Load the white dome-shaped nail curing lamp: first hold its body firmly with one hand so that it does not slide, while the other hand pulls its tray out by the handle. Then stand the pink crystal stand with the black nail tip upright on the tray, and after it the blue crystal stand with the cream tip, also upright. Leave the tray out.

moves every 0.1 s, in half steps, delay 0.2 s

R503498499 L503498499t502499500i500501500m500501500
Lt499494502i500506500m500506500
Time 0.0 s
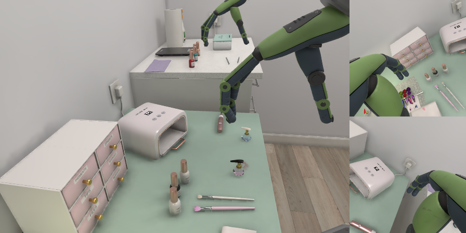C529 R543542463500600500402500521118t515472641i523610644m506610644e656448449 L538544331500600500598500478118t515527641i523390644m506390644e628443269

Lt495496501
Lt492495501
Lt493493502
Lt497489503
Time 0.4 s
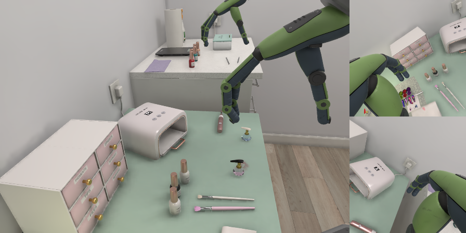C529 R543542463500600500402500521118t515472641i523610644m506610644e656448449 L538544330500600500598500478113t512523642i523395644m506395644e628443269

Lt500489503
Lt501488503
Lt501489503
Lt501489503
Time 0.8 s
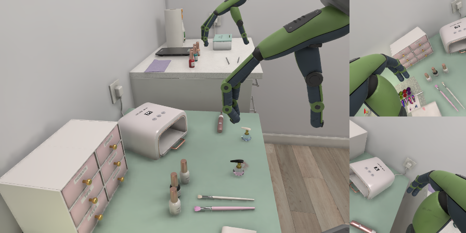C529 R543542463500600500402500521118t515472641i523610644m506610644e656448449 L538544330500600500598500478101t508511645i523396644m506396644e628443269

Lt502487502
Lt502485502
Lt503481502
Lt504478501
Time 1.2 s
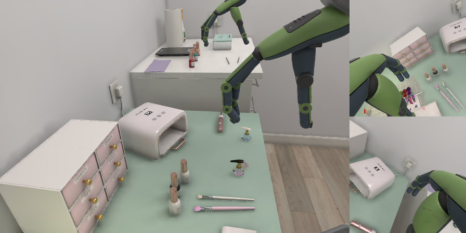C529 R543542463500600500402500521118t515472641i523610644m506610644e656448449 L538544330500600500598500478086t510497649i523396644m506396644e628443269

Lt503482500
Lt503484499
Lt502484498
Lt503482497
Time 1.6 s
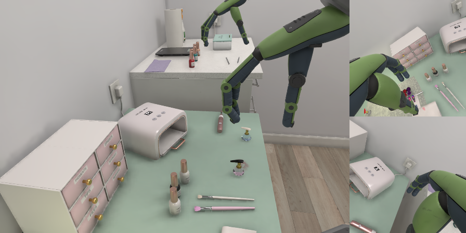C529 R543542463500600500402500521118t515472641i523610644m506610644e656448449 L538544330500600500598500478062t514473650i523396644m506396644e628443269

L503498499t503480496
Lt504480495
Lt504480494
Lt503481493
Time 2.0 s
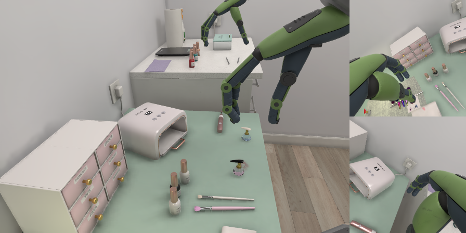C529 R543542463500600500402500521118t515472641i523610644m506610644e656448449 L538544330500600500598500478040t517450646i523396644m506396644e628443269

L503498499t503483493
hold
hold
R496504494 L500506511
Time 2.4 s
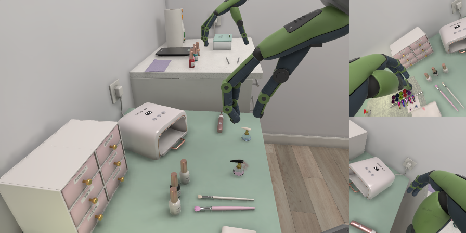C529 R543542463500600500402500521118t515472641i523610644m506610644e656448449 L538544330500600500598500478017t521427638i523396644m506396644e628443269

R489510490 L497514527501504503500
R479520482501498503500 L491530554501506503500
R470530477 L486544576502510505500
R460540469501498504500 L483556598502512505500
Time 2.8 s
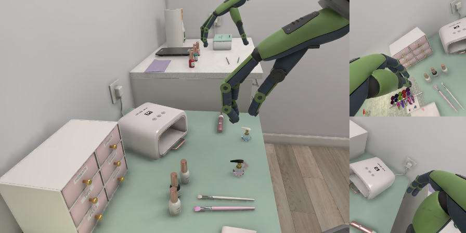C529 R542543462500600500402500521118t515472641i523610644m506610644e655448449 L538545332500600500597500478013t522424637i523396644m506396644e627443270

R452550462501498504500 L479566614502512507500
R444556455500498506500 L478572624504514508500
R441562452502498507500 L476574627504514508500
R437564450502498507500 L478574628504514508500
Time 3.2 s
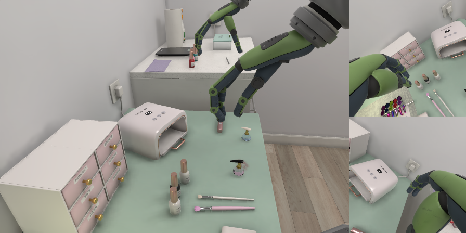C529 R536549458498600500402498521118t515472641i523610644m506610644e649450448 L535554347497600501596503472013t522424637i523396644m506396644e617445278

R434566451502498507500 L478574628504514508500
R433566455502496507500 L478574628504514508500
R432568459 L476574629504516508500
R430568463502496507500 L474576627504514508500
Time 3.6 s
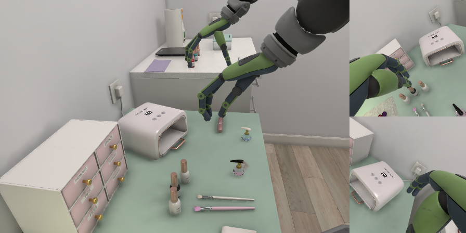C529 R526559451495600501402495519118t515472641i523610644m506610644e637453444 L531565366494600503594506466013t522424637i523396644m506396644e604450292

R428570468502498507500 L474580627504514508500
R426570474502498507500 L473584620504514508500
R427570479502498507500 L468590614504514508500
R429566486502496507500 L463600604506516508500
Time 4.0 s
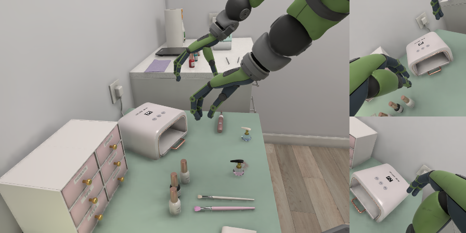C529 R515570445492600501402492518118t515472641i523610644m506610644e624459437 L526577385491599504591510459013t522424637i523396644m506396644e592459307

R432564493502496507500 L459608592506516508500
R439554498502498507500 L460608573506514508500
R449546501500498506500 L460602554504514506500
R461534503 L467582535504510506500e451584525
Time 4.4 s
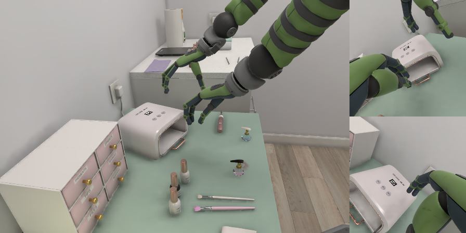C529 R504580443489599502402489516118t515472641i523610644m506610644e611467431 L521592401488599507586514452013t522424637i523396644m506396644e581473320

R471524503 L476562521503508503500e462566516
R484514503501500503500 L485538512
R492506499
L498506499
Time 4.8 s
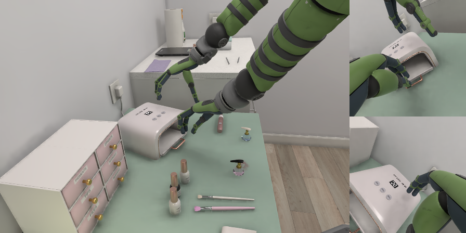C529 R498586444487599502402487515118t515472641i523610644m506610644e605474431 L515604407486599509583517447013t522424637i523396644m506396644e573486325

hold
hold
R503498499
hold
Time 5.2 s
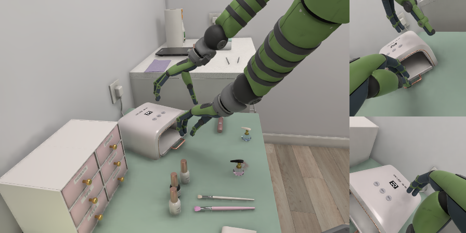C529 R497586444486599502402486515118t515472641i523610644m506610644e603475430 L515606408486599509583517447013t522424637i523396644m506396644e572489325

R501506498 L499502502
R498520499 L494510504499500502500
R496532499 L488520509
R496538501 L481530512
R498536499 L478534514
R500534500 L478536515
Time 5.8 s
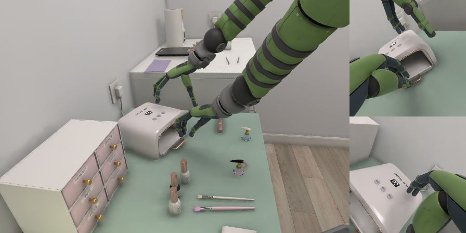C529 R496589444486599502402486515118t515472641i523610644m506610644e602476429 L513608409485598509583517447013t522424637i523396644m506396644e571490326

R503530499 L483534513
R503530497 L488530511
R505528498 L492524506
L495522502
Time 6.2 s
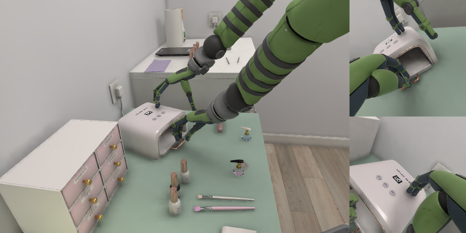C529 R496594444485599502402485515118t515472641i523610644m506610643e599479427 L510613411485598509583517447013t522424637i523396644m506396644e569496328

L497520501
Rm500501502 L498520499
R508522496m500502502 L500516500
hold
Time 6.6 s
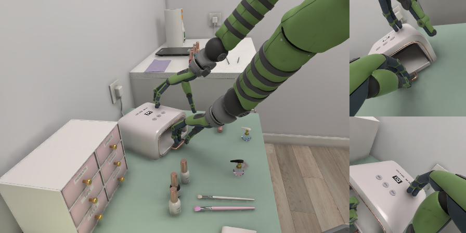C529 R495594444482598503403482515118t515472641i523611644m506609642e598480422 L509617411485598509583517447013t522424637i523396644m506396644e568500329

hold
R508520496m499501503
hold
hold
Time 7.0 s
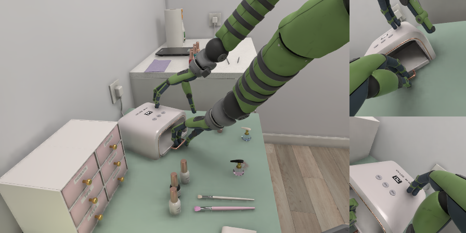C529 R495595444482598503403482515118t515472641i523611644m506612643e597480421 L509619412485598509583518447013t522424637i523396644m506396644e567502329

Rm500498502 Li500508500m500508500
Rm500497502 Li500509500m500509500
Li500510500m500512500
Rm500496502 Li500511499m500512499
Rm500495502 Li500511499m500511499
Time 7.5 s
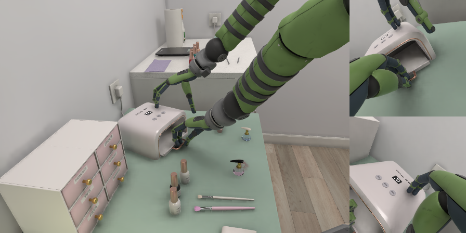C529 R495595445482598503403482515118t515472641i523610644m506613643e597480421 L509619412485598509583518447006t522424637i523403644m506403644e567502329

Li500507500m500507500
Rm500494502 Li500501501m500500501
Lt500497499i500496501m501494501
Rm500493503 Li499492501m501489501
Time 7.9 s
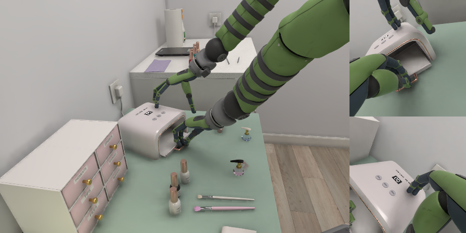C529 R495595445482598503403482515118t515472641i523611644m506613643e597480421 L509618412484598509583518447000t522426638i523411643m506411643e567502329

Li499490500m501486500
Ri499499501m499491503 Li499492500m501488500
Rm499490502 Lt500501500i500497499m500494499
Ri500498501m499489502 Li501505499m499503499
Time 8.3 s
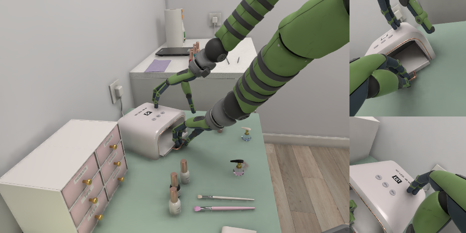C529 R495595444482598503403482515118t515472641i523611644m507615644e597480421 L509619411485598509583518447008t522423637i523400644m507399644e567502329

Ri500498500m499488502 Lm499506499
Rm499488502 Lm499504499
Ri500498500m499487502 Li500501500m500500499
Li500499500m500498500
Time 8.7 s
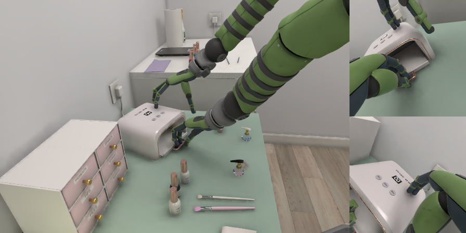C529 R495595444482598503403482515118t515472641i523611644m506614643e597480422 L509619411485598509583518447008t522424637i523401643m506401643e567502329

Rm499487502 Li500503500m500501500
L508498494i501504500e503496499
Rm499487502 L522498486m500502500e501492492
L538500475e498486480
L554500466e496480469
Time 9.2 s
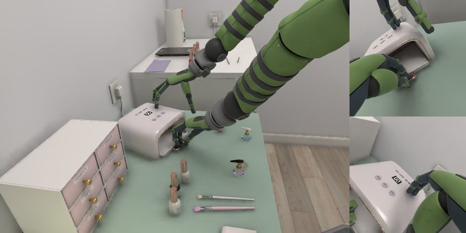C529 R495594444482598503403482515118t515472641i523610644m506612643e597480422 L509619411485598509583518447006t522424637i523403643m506402642e567502329

L566500457i500501500e494478462
Ri500501500m499488502 L574500454e495476460
L574500452e497478461
Rm499489503 L575500454e499478466
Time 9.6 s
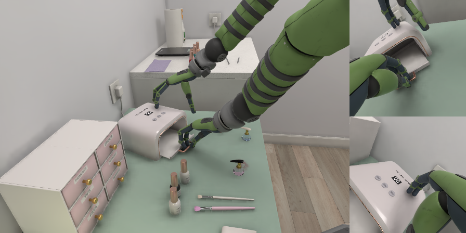C529 R495594444482598503403482515118t515472641i523609644m506610643e597480422 L516619407485598509583518447005t522424637i524404643m506403642e567499325

L568500458e500482470
Rm499490503 L559500464e500484477
L541500474e500490483
Rm499491503 L525500483e500494489
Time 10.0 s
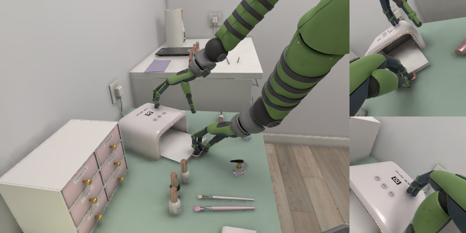C529 R495594444482598503403481514118t515472641i523610644m506609643e597480422 L527619400485598509583518447005t522424637i524404643m506403642e566496320

Le501496496
Rm498492503 Lm500501500
hold
Rm498492502
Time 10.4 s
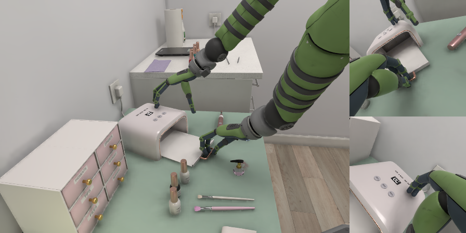C529 R495594444482598503403481514118t515472641i523610644m507609644e597480422 L532619397485598509583518447005t522424637i524404643m506403642e566494317

hold
Rm497492502
Rm497493502
Li499501500
hold
hold
hold
Li500501500
hold
hold
Rm498493503
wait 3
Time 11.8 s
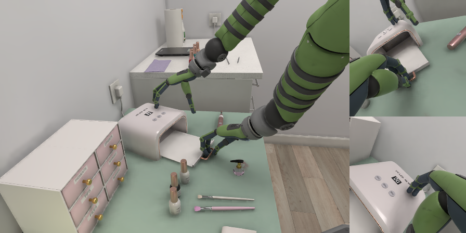C529 R495594444482598503403481514118t515472641i523610644m506611644e597480422 L532619397485598509583518447005t522424637i523404643m506404642e566494317

hold
Rm498491502
hold
hold
Rm498490502
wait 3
Li500502499
Rm498490502 Li500503499
hold
Rm499490502
Li500501500
hold
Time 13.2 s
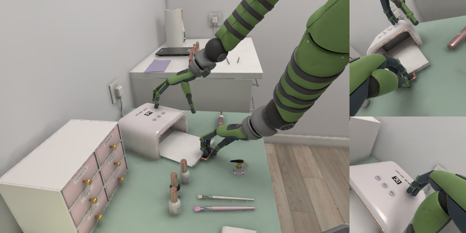C529 R495594444482598503403481514118t515472641i523610644m506611643e597480422 L532619397485598509583518447004t522424637i523405642m506405642e566494317

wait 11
Ri501500500
hold
hold
hold
hold
Ri500500499 Lm500500499
hold
Ri499500500
hold
hold
hold
Lm500500501
hold
Lm500501500
Li501503500m499500500
hold
Rm499492503 Lm500499500
hold
Li500502500
hold
hold
hold
Rm498491502
hold
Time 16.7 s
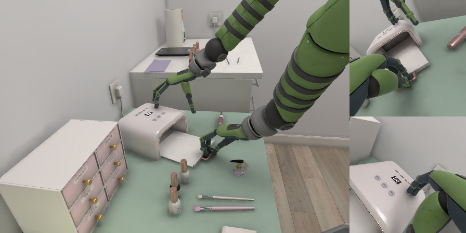C529 R495594444482598503403481514118t515472641i523610644m507611644e597480422 L532619397485598509583518447003t522424637i524406642m505406641e566494317

hold
Rm497491502
hold
Lm500500501
hold
Li500498499m500494499
Li500495499m500491498
Li500493499m500489498
Li500494500m500491499
Rm499491503 Li500498502m500497501
Li500504503m500503503
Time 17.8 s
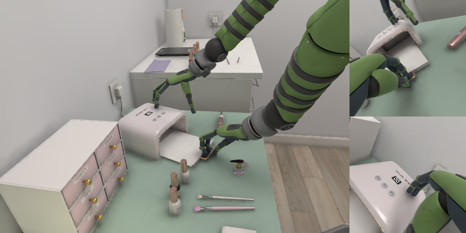C529 R495594444482598503403481514118t515472641i523610644m506610643e597480422 L532619397485598509583518447009t522424637i524400641m505399640e566494318

Li500510503m500510503
Li500515501m500509501
Li500511500m500506499
Li500504499m500502498
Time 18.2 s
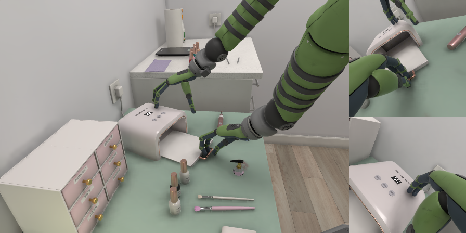C529 R495594444482598503403481514118t515472641i523610644m506611644e597480422 L532619397485598509583518447008t522424637i524401643m505400643e566494318

Lt500500501i500498498m500497498
Lt500501501i500494496m500493498
Rm498490502 Li500493496m500490499
Li500491497m500489500
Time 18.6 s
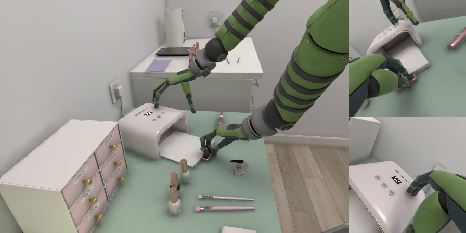C529 R495594444482598503403481514118t515472641i523610644m506611644e597480422 L532619397485598509583518447002t522424637i524407643m505406641e566494317

Li500498501m500493502
Lt500499499i500503502m500500503
Li500506503m500508504
Li500508503m500511502
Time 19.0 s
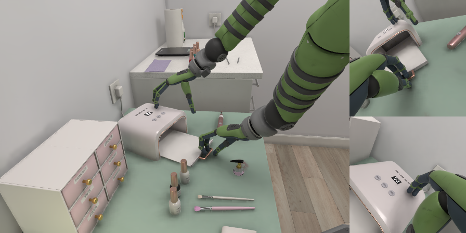C529 R495594444482598503403481514118t515472641i523610644m506611644e597480422 L532619397485598509583518447014t522425638i524397639m505395641e566494317

L501500503i500507504m500514500
Li499507503m500510498
Li499503501m500504497
Li500498498m500497496
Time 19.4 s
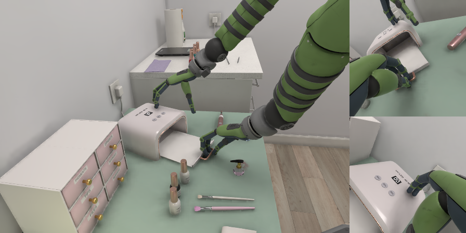C529 R495594444482598503403481514118t515472641i523610644m506611644e597480422 L532619397485598509583518447004t522424637i524405643m505406643e566494317

Li500494496m500492496
Rm499490502 Lt500501501i501494496m500489498
Lt500503502i500496499m500493501
L500498500t500500501m500498503
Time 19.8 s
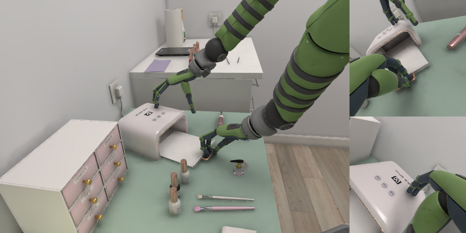C529 R495594444482598503403481514118t515472641i523610644m506611644e597480422 L532619397485598509583518447004t522424637i524405642m505405639e566494318

L500496500i500502502m500504504
R513510500 L501486498i500504502m500507504
R513496500 L503472499t500499499i500506502m501508503
R513474500m498491502 L503458499500506500500i500503501m501507502
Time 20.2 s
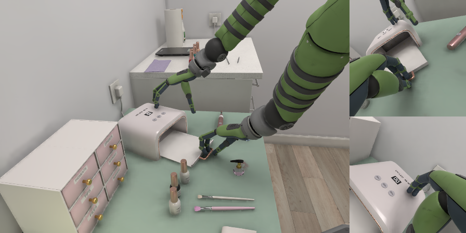C529 R495594444482598503403481514118t515472641i523610644m506610643e597480422 L532619397485598509583518447009t522424637i524401642m505400642e566494318

R513448500m499492502 L503448499498514499500t500499500i500499500m501503499
R516418497m500496501 L503438499494524498500i500497499m500497498
R523392495m501505499 L501432498493534495500i500497500m500494499
R546384497m501508498 L501430496491542495500i499498500
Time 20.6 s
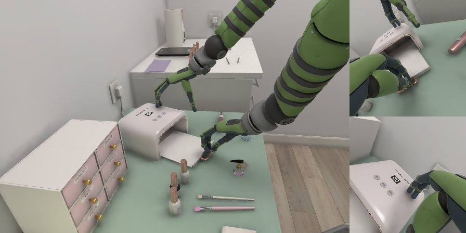C529 R496592444485599503402485515118t515472641i523610644m505602645e600478425 L532614397485598509582517445001t522424637i524405643m506409644e568490316

R568388501500502500500m501507498 L500434494491546495500i499499501m500497501
R595406506m501504499 L503440486491548495500
R615428511 L504448478491548495500
R620450515498502499500m500501500 L506458466491550495500
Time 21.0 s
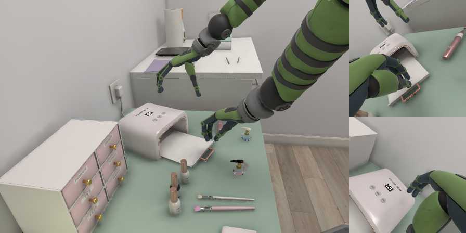C529 R501576444486599502402486516118t515472641i523610644m506609644e610468431 L532605397489599508570513430006t522424637i523402643m506403643e572482312

R614466515499502497500 L507468456491550495500
R593478512 L510480442491548495500
R573486509501502498500 L511488432491548495500e506484460
R547492504 L513496426489548494500e507486468
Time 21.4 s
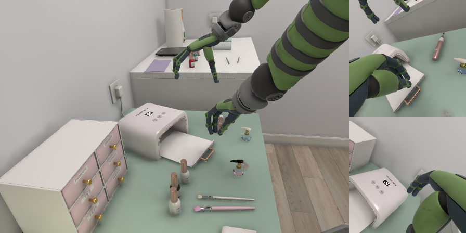C529 R517567446485599502402485517118t515472641i523610644m506610644e624456430 L533598393493600505550508414007t522424637i523402644m506402644e575476307

L513498426491548495500e509486480
R513498500 L512500430491546495500e510486491
L512502436491542495500e510488501
L510500448493534495500e510490508
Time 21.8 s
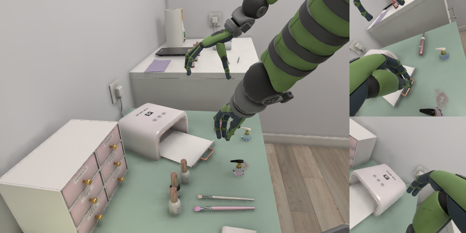C529 R526565447486599503403486517118t515472641i523610644m506610644e630452428 L534597383497600501527502404007t522424637i523402644m506402644e576473301

L508500460495524496500e509492512
L505500474497516497500
hold
hold
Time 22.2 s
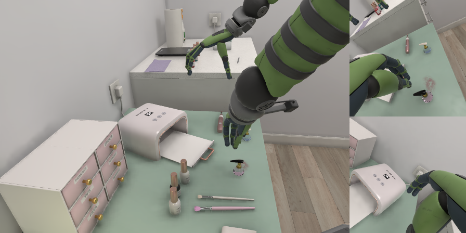C529 R527565448486599503403486517118t515472641i523610644m506610644e631452428 L536597374499600498508498400007t522424637i523402644m506402644e578471301

hold
hold
L503498499
hold
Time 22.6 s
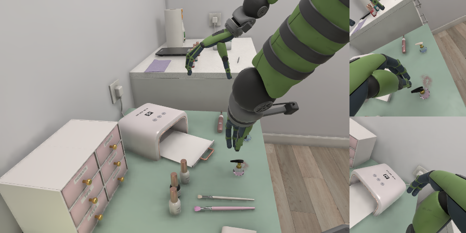C529 R527565447486599503403486517118t515472641i523610644m506610644e631451428 L536597372500600497504497400007t522424637i523402644m506402644e578471301

R503496499
R504496499 L503498499
hold
hold
L503498499
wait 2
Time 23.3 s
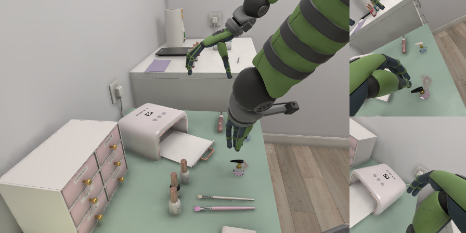C529 R527565448486599503403486517118t515472641i523610644m506610644e631451428 L536597372500600497504497400007t522424637i523402644m506402644e579471301

Lt496522507i500492500m500492500
Lt496526508
Lt496522506
Lt498513502
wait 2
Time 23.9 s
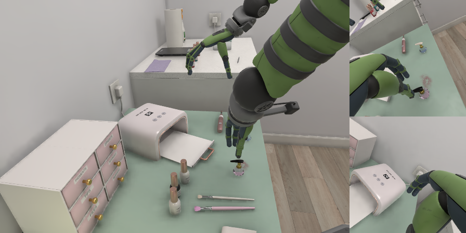C529 R527565448486599503403486517118t515472641i523610644m506610644e631451428 L536597372500600497504497400038t518447645i523395644m506395644e579471301

Lt500501500
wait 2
L511508500
L518518498
L524538498
L524552498
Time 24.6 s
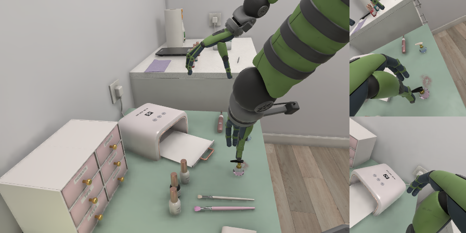C529 R527565448486599503403486517118t515472641i523610644m506610644e631451428 L536597372500600497504497400044t517454645i523394644m506394644e579471301

L518566498
L511568500
L505564498
L503554499
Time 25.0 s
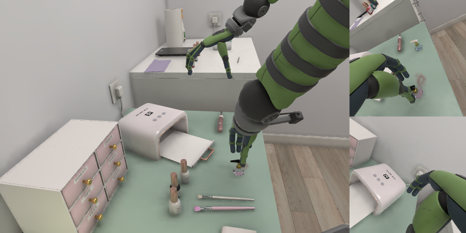C529 R527565448486599503403486517118t515472641i523610644m506610644e631451428 L540604372500600497504497400044t517454645i523394644m506394644e575475300

L503542499
L503534499
hold
hold
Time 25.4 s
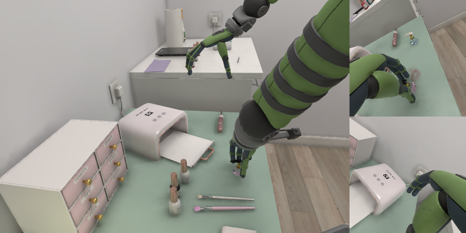C529 R527565448486599503403486517118t515472641i523610644m506610644e631451428 L540613372500600497504497400044t517454645i523394644m506394644e570481299

L501504498
hold
hold
hold
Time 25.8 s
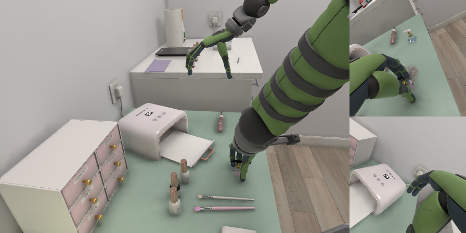C529 R527565448486599503403486517118t515472641i523610644m506610644e631451428 L540616372500600497504497400044t517454645i523394644m506394644e569484299

Lt502489498i500506501m500508500
Lt502485497i500508501m500509500
Lt502487497m500509500
Lt501492498i500504500m500506500
Lt502489497i500505500m500509500
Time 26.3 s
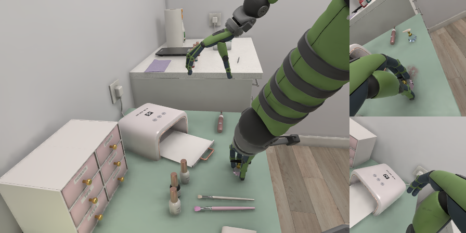C529 R527565448486599503403486517118t515472641i523610644m506610644e631451428 L540616372500600497504497400030t518445644i523399645m506401644e569484299

Lt502486495
Lt502485495
Lt502484494m500509499
hold
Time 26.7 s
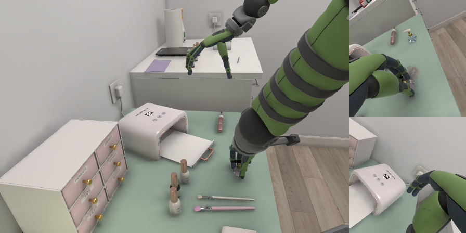C529 R527565448486599503403486517118t515472641i523610644m506610644e631451428 L540616372500600497504497400025t519442643i523401644m506403644e569484299

Lt501484494
hold
hold
L502486501
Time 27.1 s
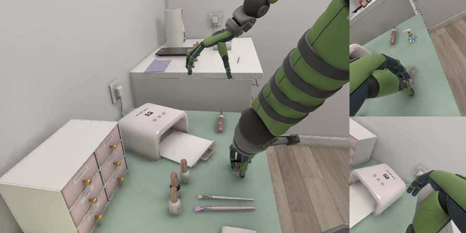C529 R527565448486599503403486517118t515472641i523610644m506610644e631451428 L540616372500600497504497400024t520441642i523400644m506403644e569484299

L502474501
L502454501e521468501
L503442499e528458504
L501440498
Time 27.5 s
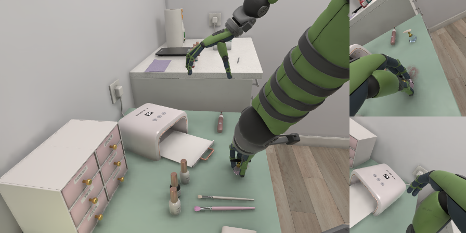C529 R527565448486599503403486517118t515472641i523610644m506610644e631451428 L540615372500600497504497400024t520440642i523400644m506402644e569483299

L503450499
L501466498
hold
L500490500
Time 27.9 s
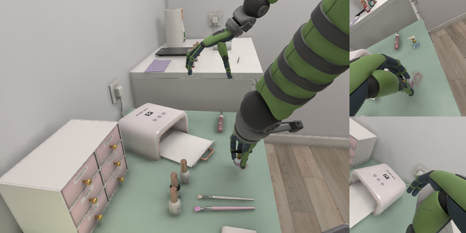C529 R527565448486599503403486517118t515472641i523610644m506610644e631451428 L540607372500600497504497400024t520440642i523400644m506402644e574477299

hold
hold
hold
L489498507
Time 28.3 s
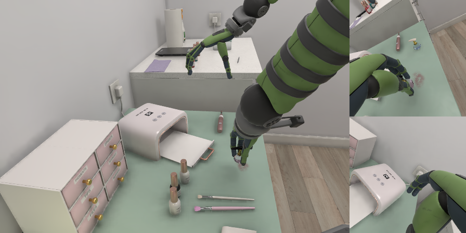C529 R527565448486599503403486517118t515472641i523610644m506610644e631451428 L540605372500600497504497400024t520440642i523400644m506402644e575475300

L476498515
L453496530
L433496544
L410494557500498500500e484540571
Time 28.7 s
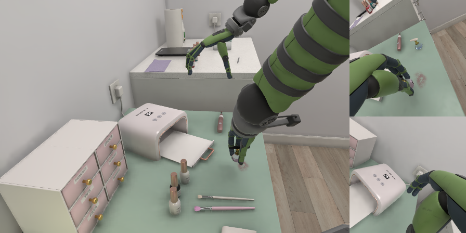C529 R527565448486599503403486517118t515472641i523610644m506610644e631451428 L538605373500600497504497400024t520440642i523400644m506402644e575475301

L394494567e484550588
L386492572e483562598
L382492575
L384496576
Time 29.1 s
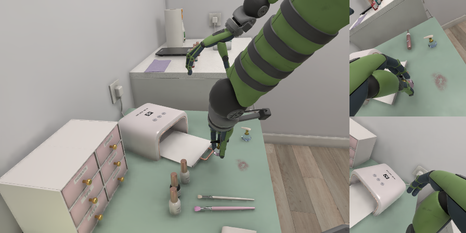C529 R527565448486599503403486517118t515472641i523610644m506610644e631451428 L525604381500600497505497400024t520440642i523400644m506402644e573480311

L391504570
L415524555
L442542537
L470548519
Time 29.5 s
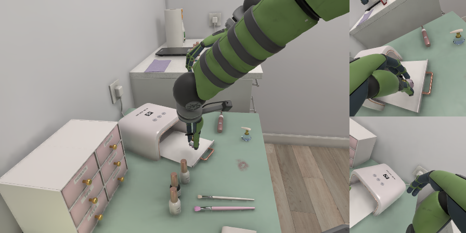C529 R527565448486599503403486517118t515472641i523610644m506610644e631451428 L507604392501600497505497400024t520440642i523400644m506402644e570491325

L487544508
L497536501
L500528500502500501500
L503518499
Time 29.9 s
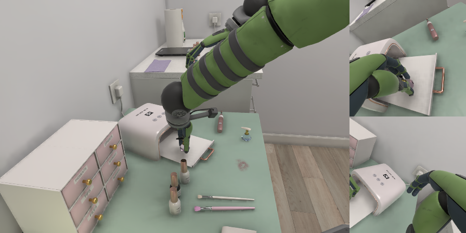C529 R527565448486599503403486517118t515472641i523610644m506610644e631451428 L502611396500600497505497400024t520440642i523400644m506402644e567502331

hold
hold
hold
hold
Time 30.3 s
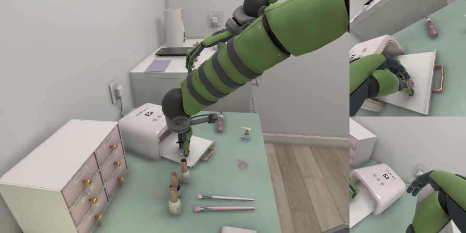C529 R527565448486599503403486517118t515472641i523610644m506610644e631451428 L502614396500600498505498400024t520440642i523400644m506402644e566505331

Lt497512502i500495500m500491500
Lt496516503i500494500
Lt496516503i499492499m500491500
Lt499506501i500496499m500495499
Lt501498500i500500499m500499500
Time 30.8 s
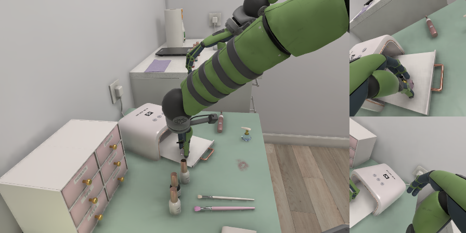C529 R527565448486599503403486517118t515472641i523610644m506610644e631451428 L502614396500600498505498400037t517449644i523396644m506396644e566505331

Lt502495500i500502500m500501500
Lt501496500m500502500
hold
hold
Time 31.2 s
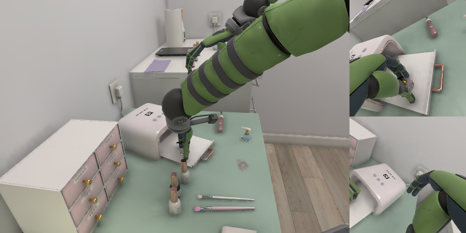C529 R527565448486599503403486517118t515472641i523610644m506610644e631451428 L502614396500600498505498400043t517452645i523394643m506393644e566505331

L501486498
L501468498
L501442498
L503420499
L506402500500502500500
L516394503
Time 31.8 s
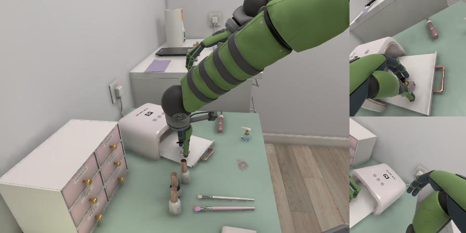C529 R527565448486599503403486517118t515472641i523610644m506610644e631451428 L501611396500600498505498400042t517451645i523394644m506394644e567502330

L547412517500504500500
L581440529500506500500
L613472540500506500500
L629492543500506500500
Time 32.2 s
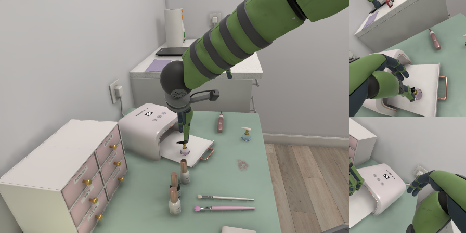C529 R527565448486599503403486517118t515472641i523610644m506610644e631451428 L503597397500600498504498400042t517451645i523394644m506394644e572493330

L635506545498506499500
L636510546498506499500
L636512546498508499500
L635512545
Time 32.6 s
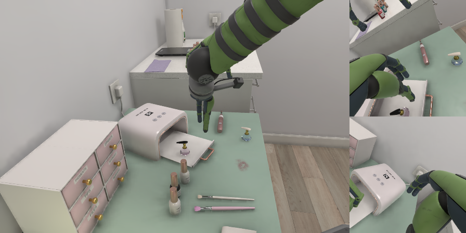C529 R527565448486599503403486517118t515472641i523610644m506610644e631451428 L520594403500600498501498400042t517451645i523394644m506394644e579482332

L625510542500506500500e528474510
L610510537e523480508
L587506529500504500500e515486505
L565504521e513492507
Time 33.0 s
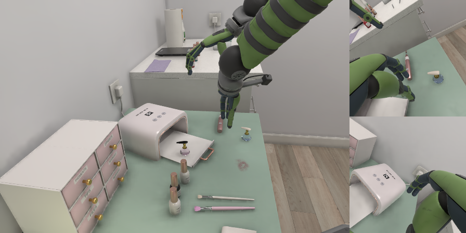C529 R527565448486599503403486517118t515472641i523610644m506610644e631451428 L540596410500600497498497400042t517451645i523394644m506394644e585476335

L540502512e506496506
R501498496 Le503500503
hold
hold
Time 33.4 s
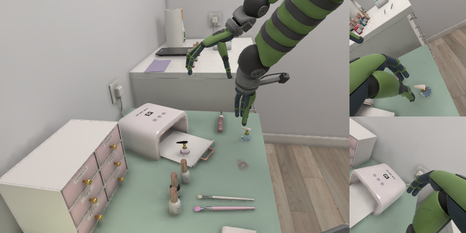C529 R527565448486599503403486517118t515472641i523610644m506610644e631451428 L551597414500600497496497400042t517451645i523394644m506394644e588474335

hold
hold
L510508497
L518518496503502499500
L525538494
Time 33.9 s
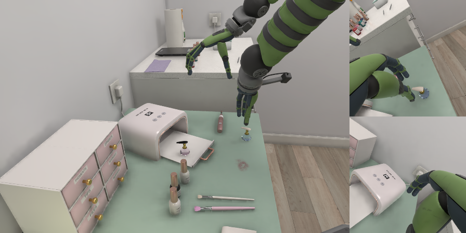C529 R527565447486599503403486517118t515472641i523610644m506610644e631451428 L552597415500600497496497400042t517451645i523394644m506394644e588474336

L524552493
L518564496
L511568498
L505564498
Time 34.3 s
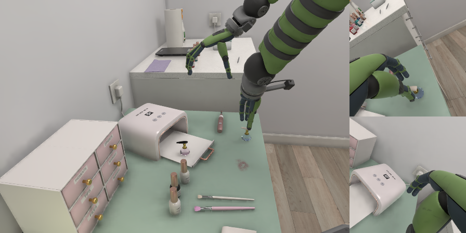C529 R527565447486599503403486517118t515472641i523610644m506610644e631451428 L556603414500600498495498400042t517451645i523394644m506394644e585476334

L503554499
L501542498
L503532499
L501522498
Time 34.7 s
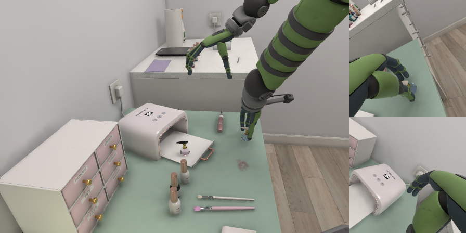C529 R527565447486599503403486517118t515472641i523610644m506610644e631451428 L556612414500600498495498400042t517451645i523394644m506394644e580483335

hold
hold
hold
hold
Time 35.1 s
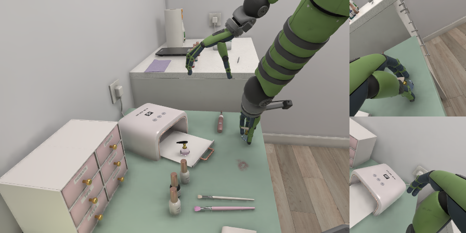C529 R527565447486599503403486517118t515472641i523610644m506610644e631451428 L556616414500600498495498400042t517451645i523394644m506394644e578487335

L503498499t502487497i501509501m500509500
hold
Lt502489497m500509500
Lt502491497i499507500m500507500
Lt502488496i499508500m501508499
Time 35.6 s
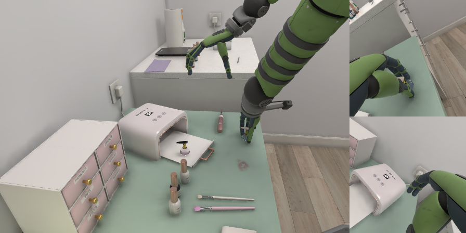C529 R527565447486599503403486517118t515472641i523610644m506610644e631451428 L556616414500600498495498400027t519443643i524400644m506400644e577487335

Lm501509499
Lt502486496
Lt501485495m501508500
Lt501484495
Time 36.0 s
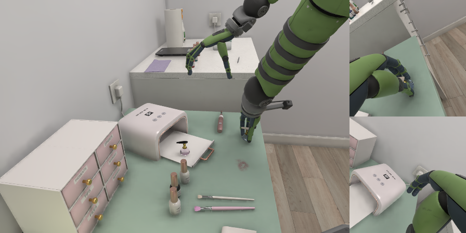C529 R527565447486599503403486517118t515472641i523610644m506610644e631451428 L556616414500600498495498400025t519442643i524402644m506403643e577487335

hold
hold
L501488498
L501474498
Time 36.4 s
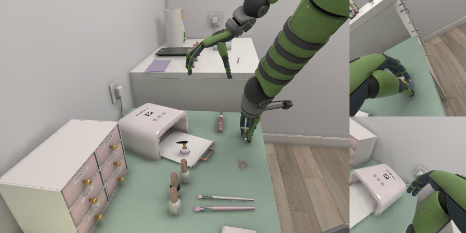C529 R527565447486599503403486517118t515472641i523610644m506610644e631451428 L556616414500600498495498400024t519441644i524401644m506403644e577487335

L503454499
L503440499
L503440499
L501450498
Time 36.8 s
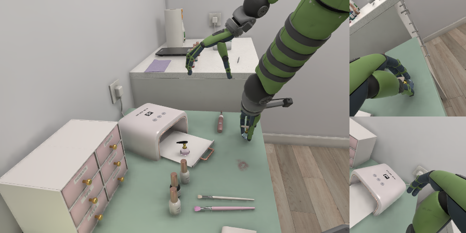C529 R527565447486599503403486517118t515472641i523610644m506610644e631451428 L556613414500600498495498400024t519441644i524401644m506403644e579485335

L501466498
hold
hold
hold
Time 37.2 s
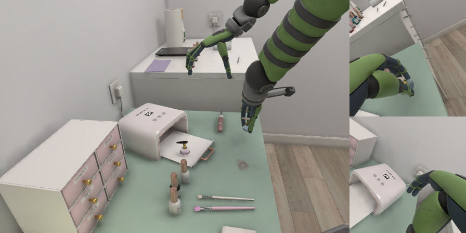C529 R527565447486599503403486517118t515472641i523610644m506610644e631451428 L556605414500600498495498400024t519441644i524401644m506403644e584479335

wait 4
L501500498
hold
hold
L486498497
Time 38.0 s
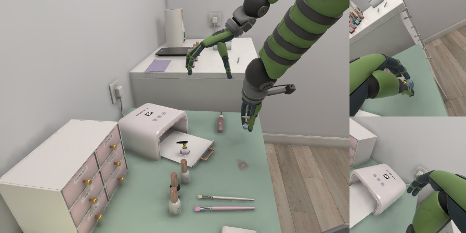C529 R527565447486599503403486517118t515472641i523610644m506610644e631451428 L556605414500600498495498400024t519441644i524401644m506403644e584478335

L470496496e491510501
L441494492e488518504
L417494490e483526507
L389494489e479536512
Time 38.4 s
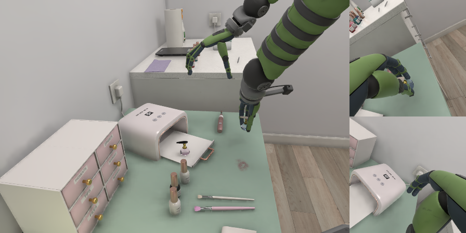C529 R527565448486599503403486517118t515472641i523610644m506610644e631451428 L554605414500600498495498400024t519441644i524401644m506403644e584478335

L373492487499498502500e474546514
L361492485e469558517
L357492486e463568515
L359496484e459578513
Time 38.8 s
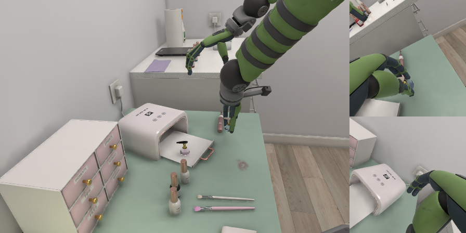C529 R527565447486599503403486517118t515472641i523610644m506610644e631451428 L538604413500600498495498400024t519441644i524401644m506403644e581483337

L367504485e457588513
L396522489e460588511
L429542490
L462548495
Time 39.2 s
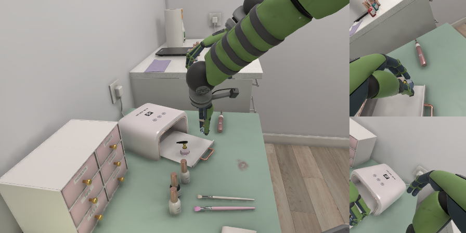C529 R527565447486599503403486517118t515472641i523610644m506610644e631451428 L517604411500600497496497400024t519441644i524401644m506403644e576493339

L482546496
L494536498
L501528498
L503518499
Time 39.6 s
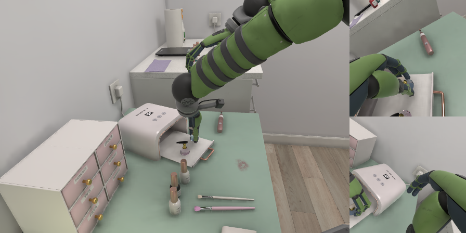C529 R527565447486599503403486517118t515472641i523610644m506610644e631451428 L510611410500600497496497400024t519441644i524401644m506403644e572504340

hold
hold
hold
L501498498
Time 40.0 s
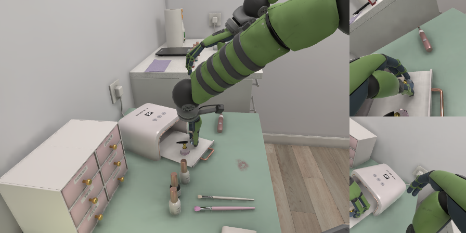C529 R527565447486599503403486517118t515472641i523610644m506610644e631451428 L510614410500600497496497400024t519441644i524401644m506403644e571506340

hold
Lt497513503i500495500m500492500
Lt496516503i500493499m500491500
Lt496516503i499491499m500491500
Lt499508501i500495500m500495500
Lt501499499i500499501m500499500
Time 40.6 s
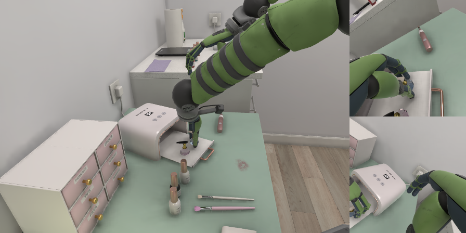C529 R527565447486599503403486517118t515472641i523610644m506610644e631451428 L510614410500600498496498400038t517450646i524397644m506397644e571506340

Lt501496499i500502501m500501500
Lt501495499
Lt501496499
hold
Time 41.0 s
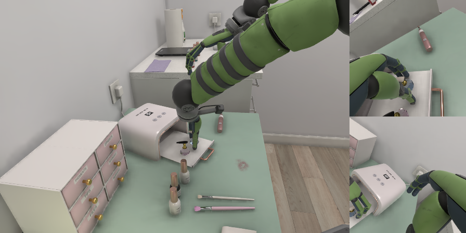C529 R527565447486599503403486517118t515472641i523610644m506610644e631451428 L510614410500600498496498400047t516455646i523393644m506393644e571506340

hold
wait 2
L503484499
L503468499
L503440499
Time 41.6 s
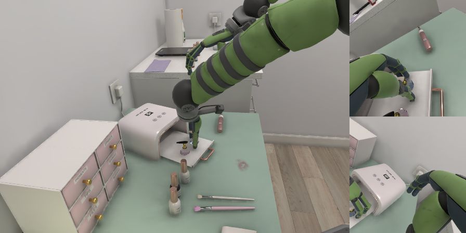C529 R527565447486599503403486517118t515472641i523610644m506610644e631451428 L510614410500600498496498400042t517451645i523394644m506394644e571506340

L503418499
L503398499e520444492
L508384496e526434488
L531384485e533414478
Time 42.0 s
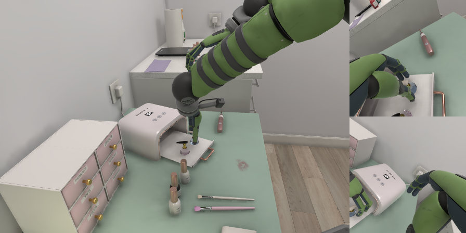C529 R527565447486599503403486517118t515472641i523610644m506610644e631451428 L510608410500600498496498400042t517451645i523394644m506394644e572502340

L558388474e547392468
L590404462e558378457
L605420454e562380450
L610436454e560394449
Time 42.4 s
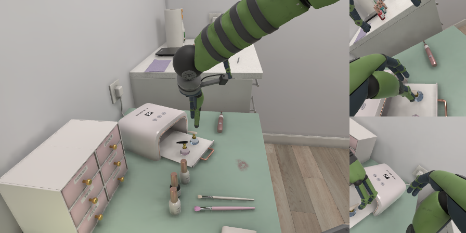C529 R527565447486599503402486517118t515472641i523610644m506610644e631451428 L513591409499600498496498400042t517451645i523394644m506394644e577490337

L600448457e555412452
L582458465e544434460
L561470473
L538480484
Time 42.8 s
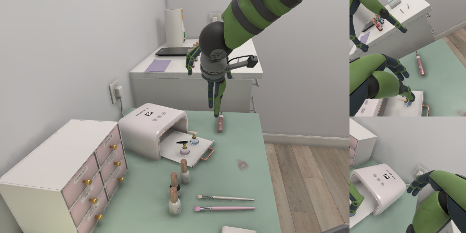C529 R527565447486599503402486517118t515472641i523610644m506610644e631451428 L528580403499600498496498400042t517451645i523394644m506394644e586472329

hold
hold
hold
hold
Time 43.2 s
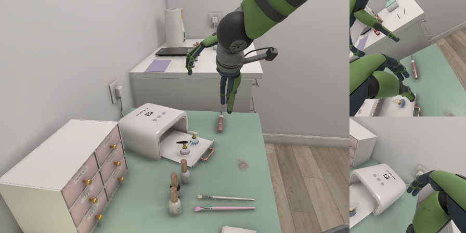C529 R527565447486599503403486517118t515472641i523610644m506610644e631451428 L535577399499600498496498400042t517451645i523394644m506394644e591466325

hold
hold
hold
hold
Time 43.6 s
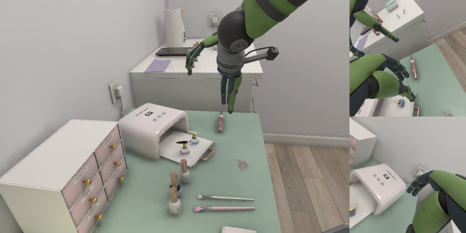C529 R527565447486599503403486517118t515472641i523610644m506610644e631451428 L535577399500600498496498400042t517451645i523394644m506394644e591466325

hold
hold
hold
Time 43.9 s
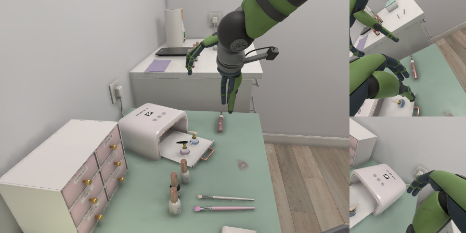C529 R527565447486599503403486517118t515472641i523610644m506610644e631451428 L535577399500600498496498400042t517451645i523394644m506394644e591466325

hold
hold
hold
hold
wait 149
done
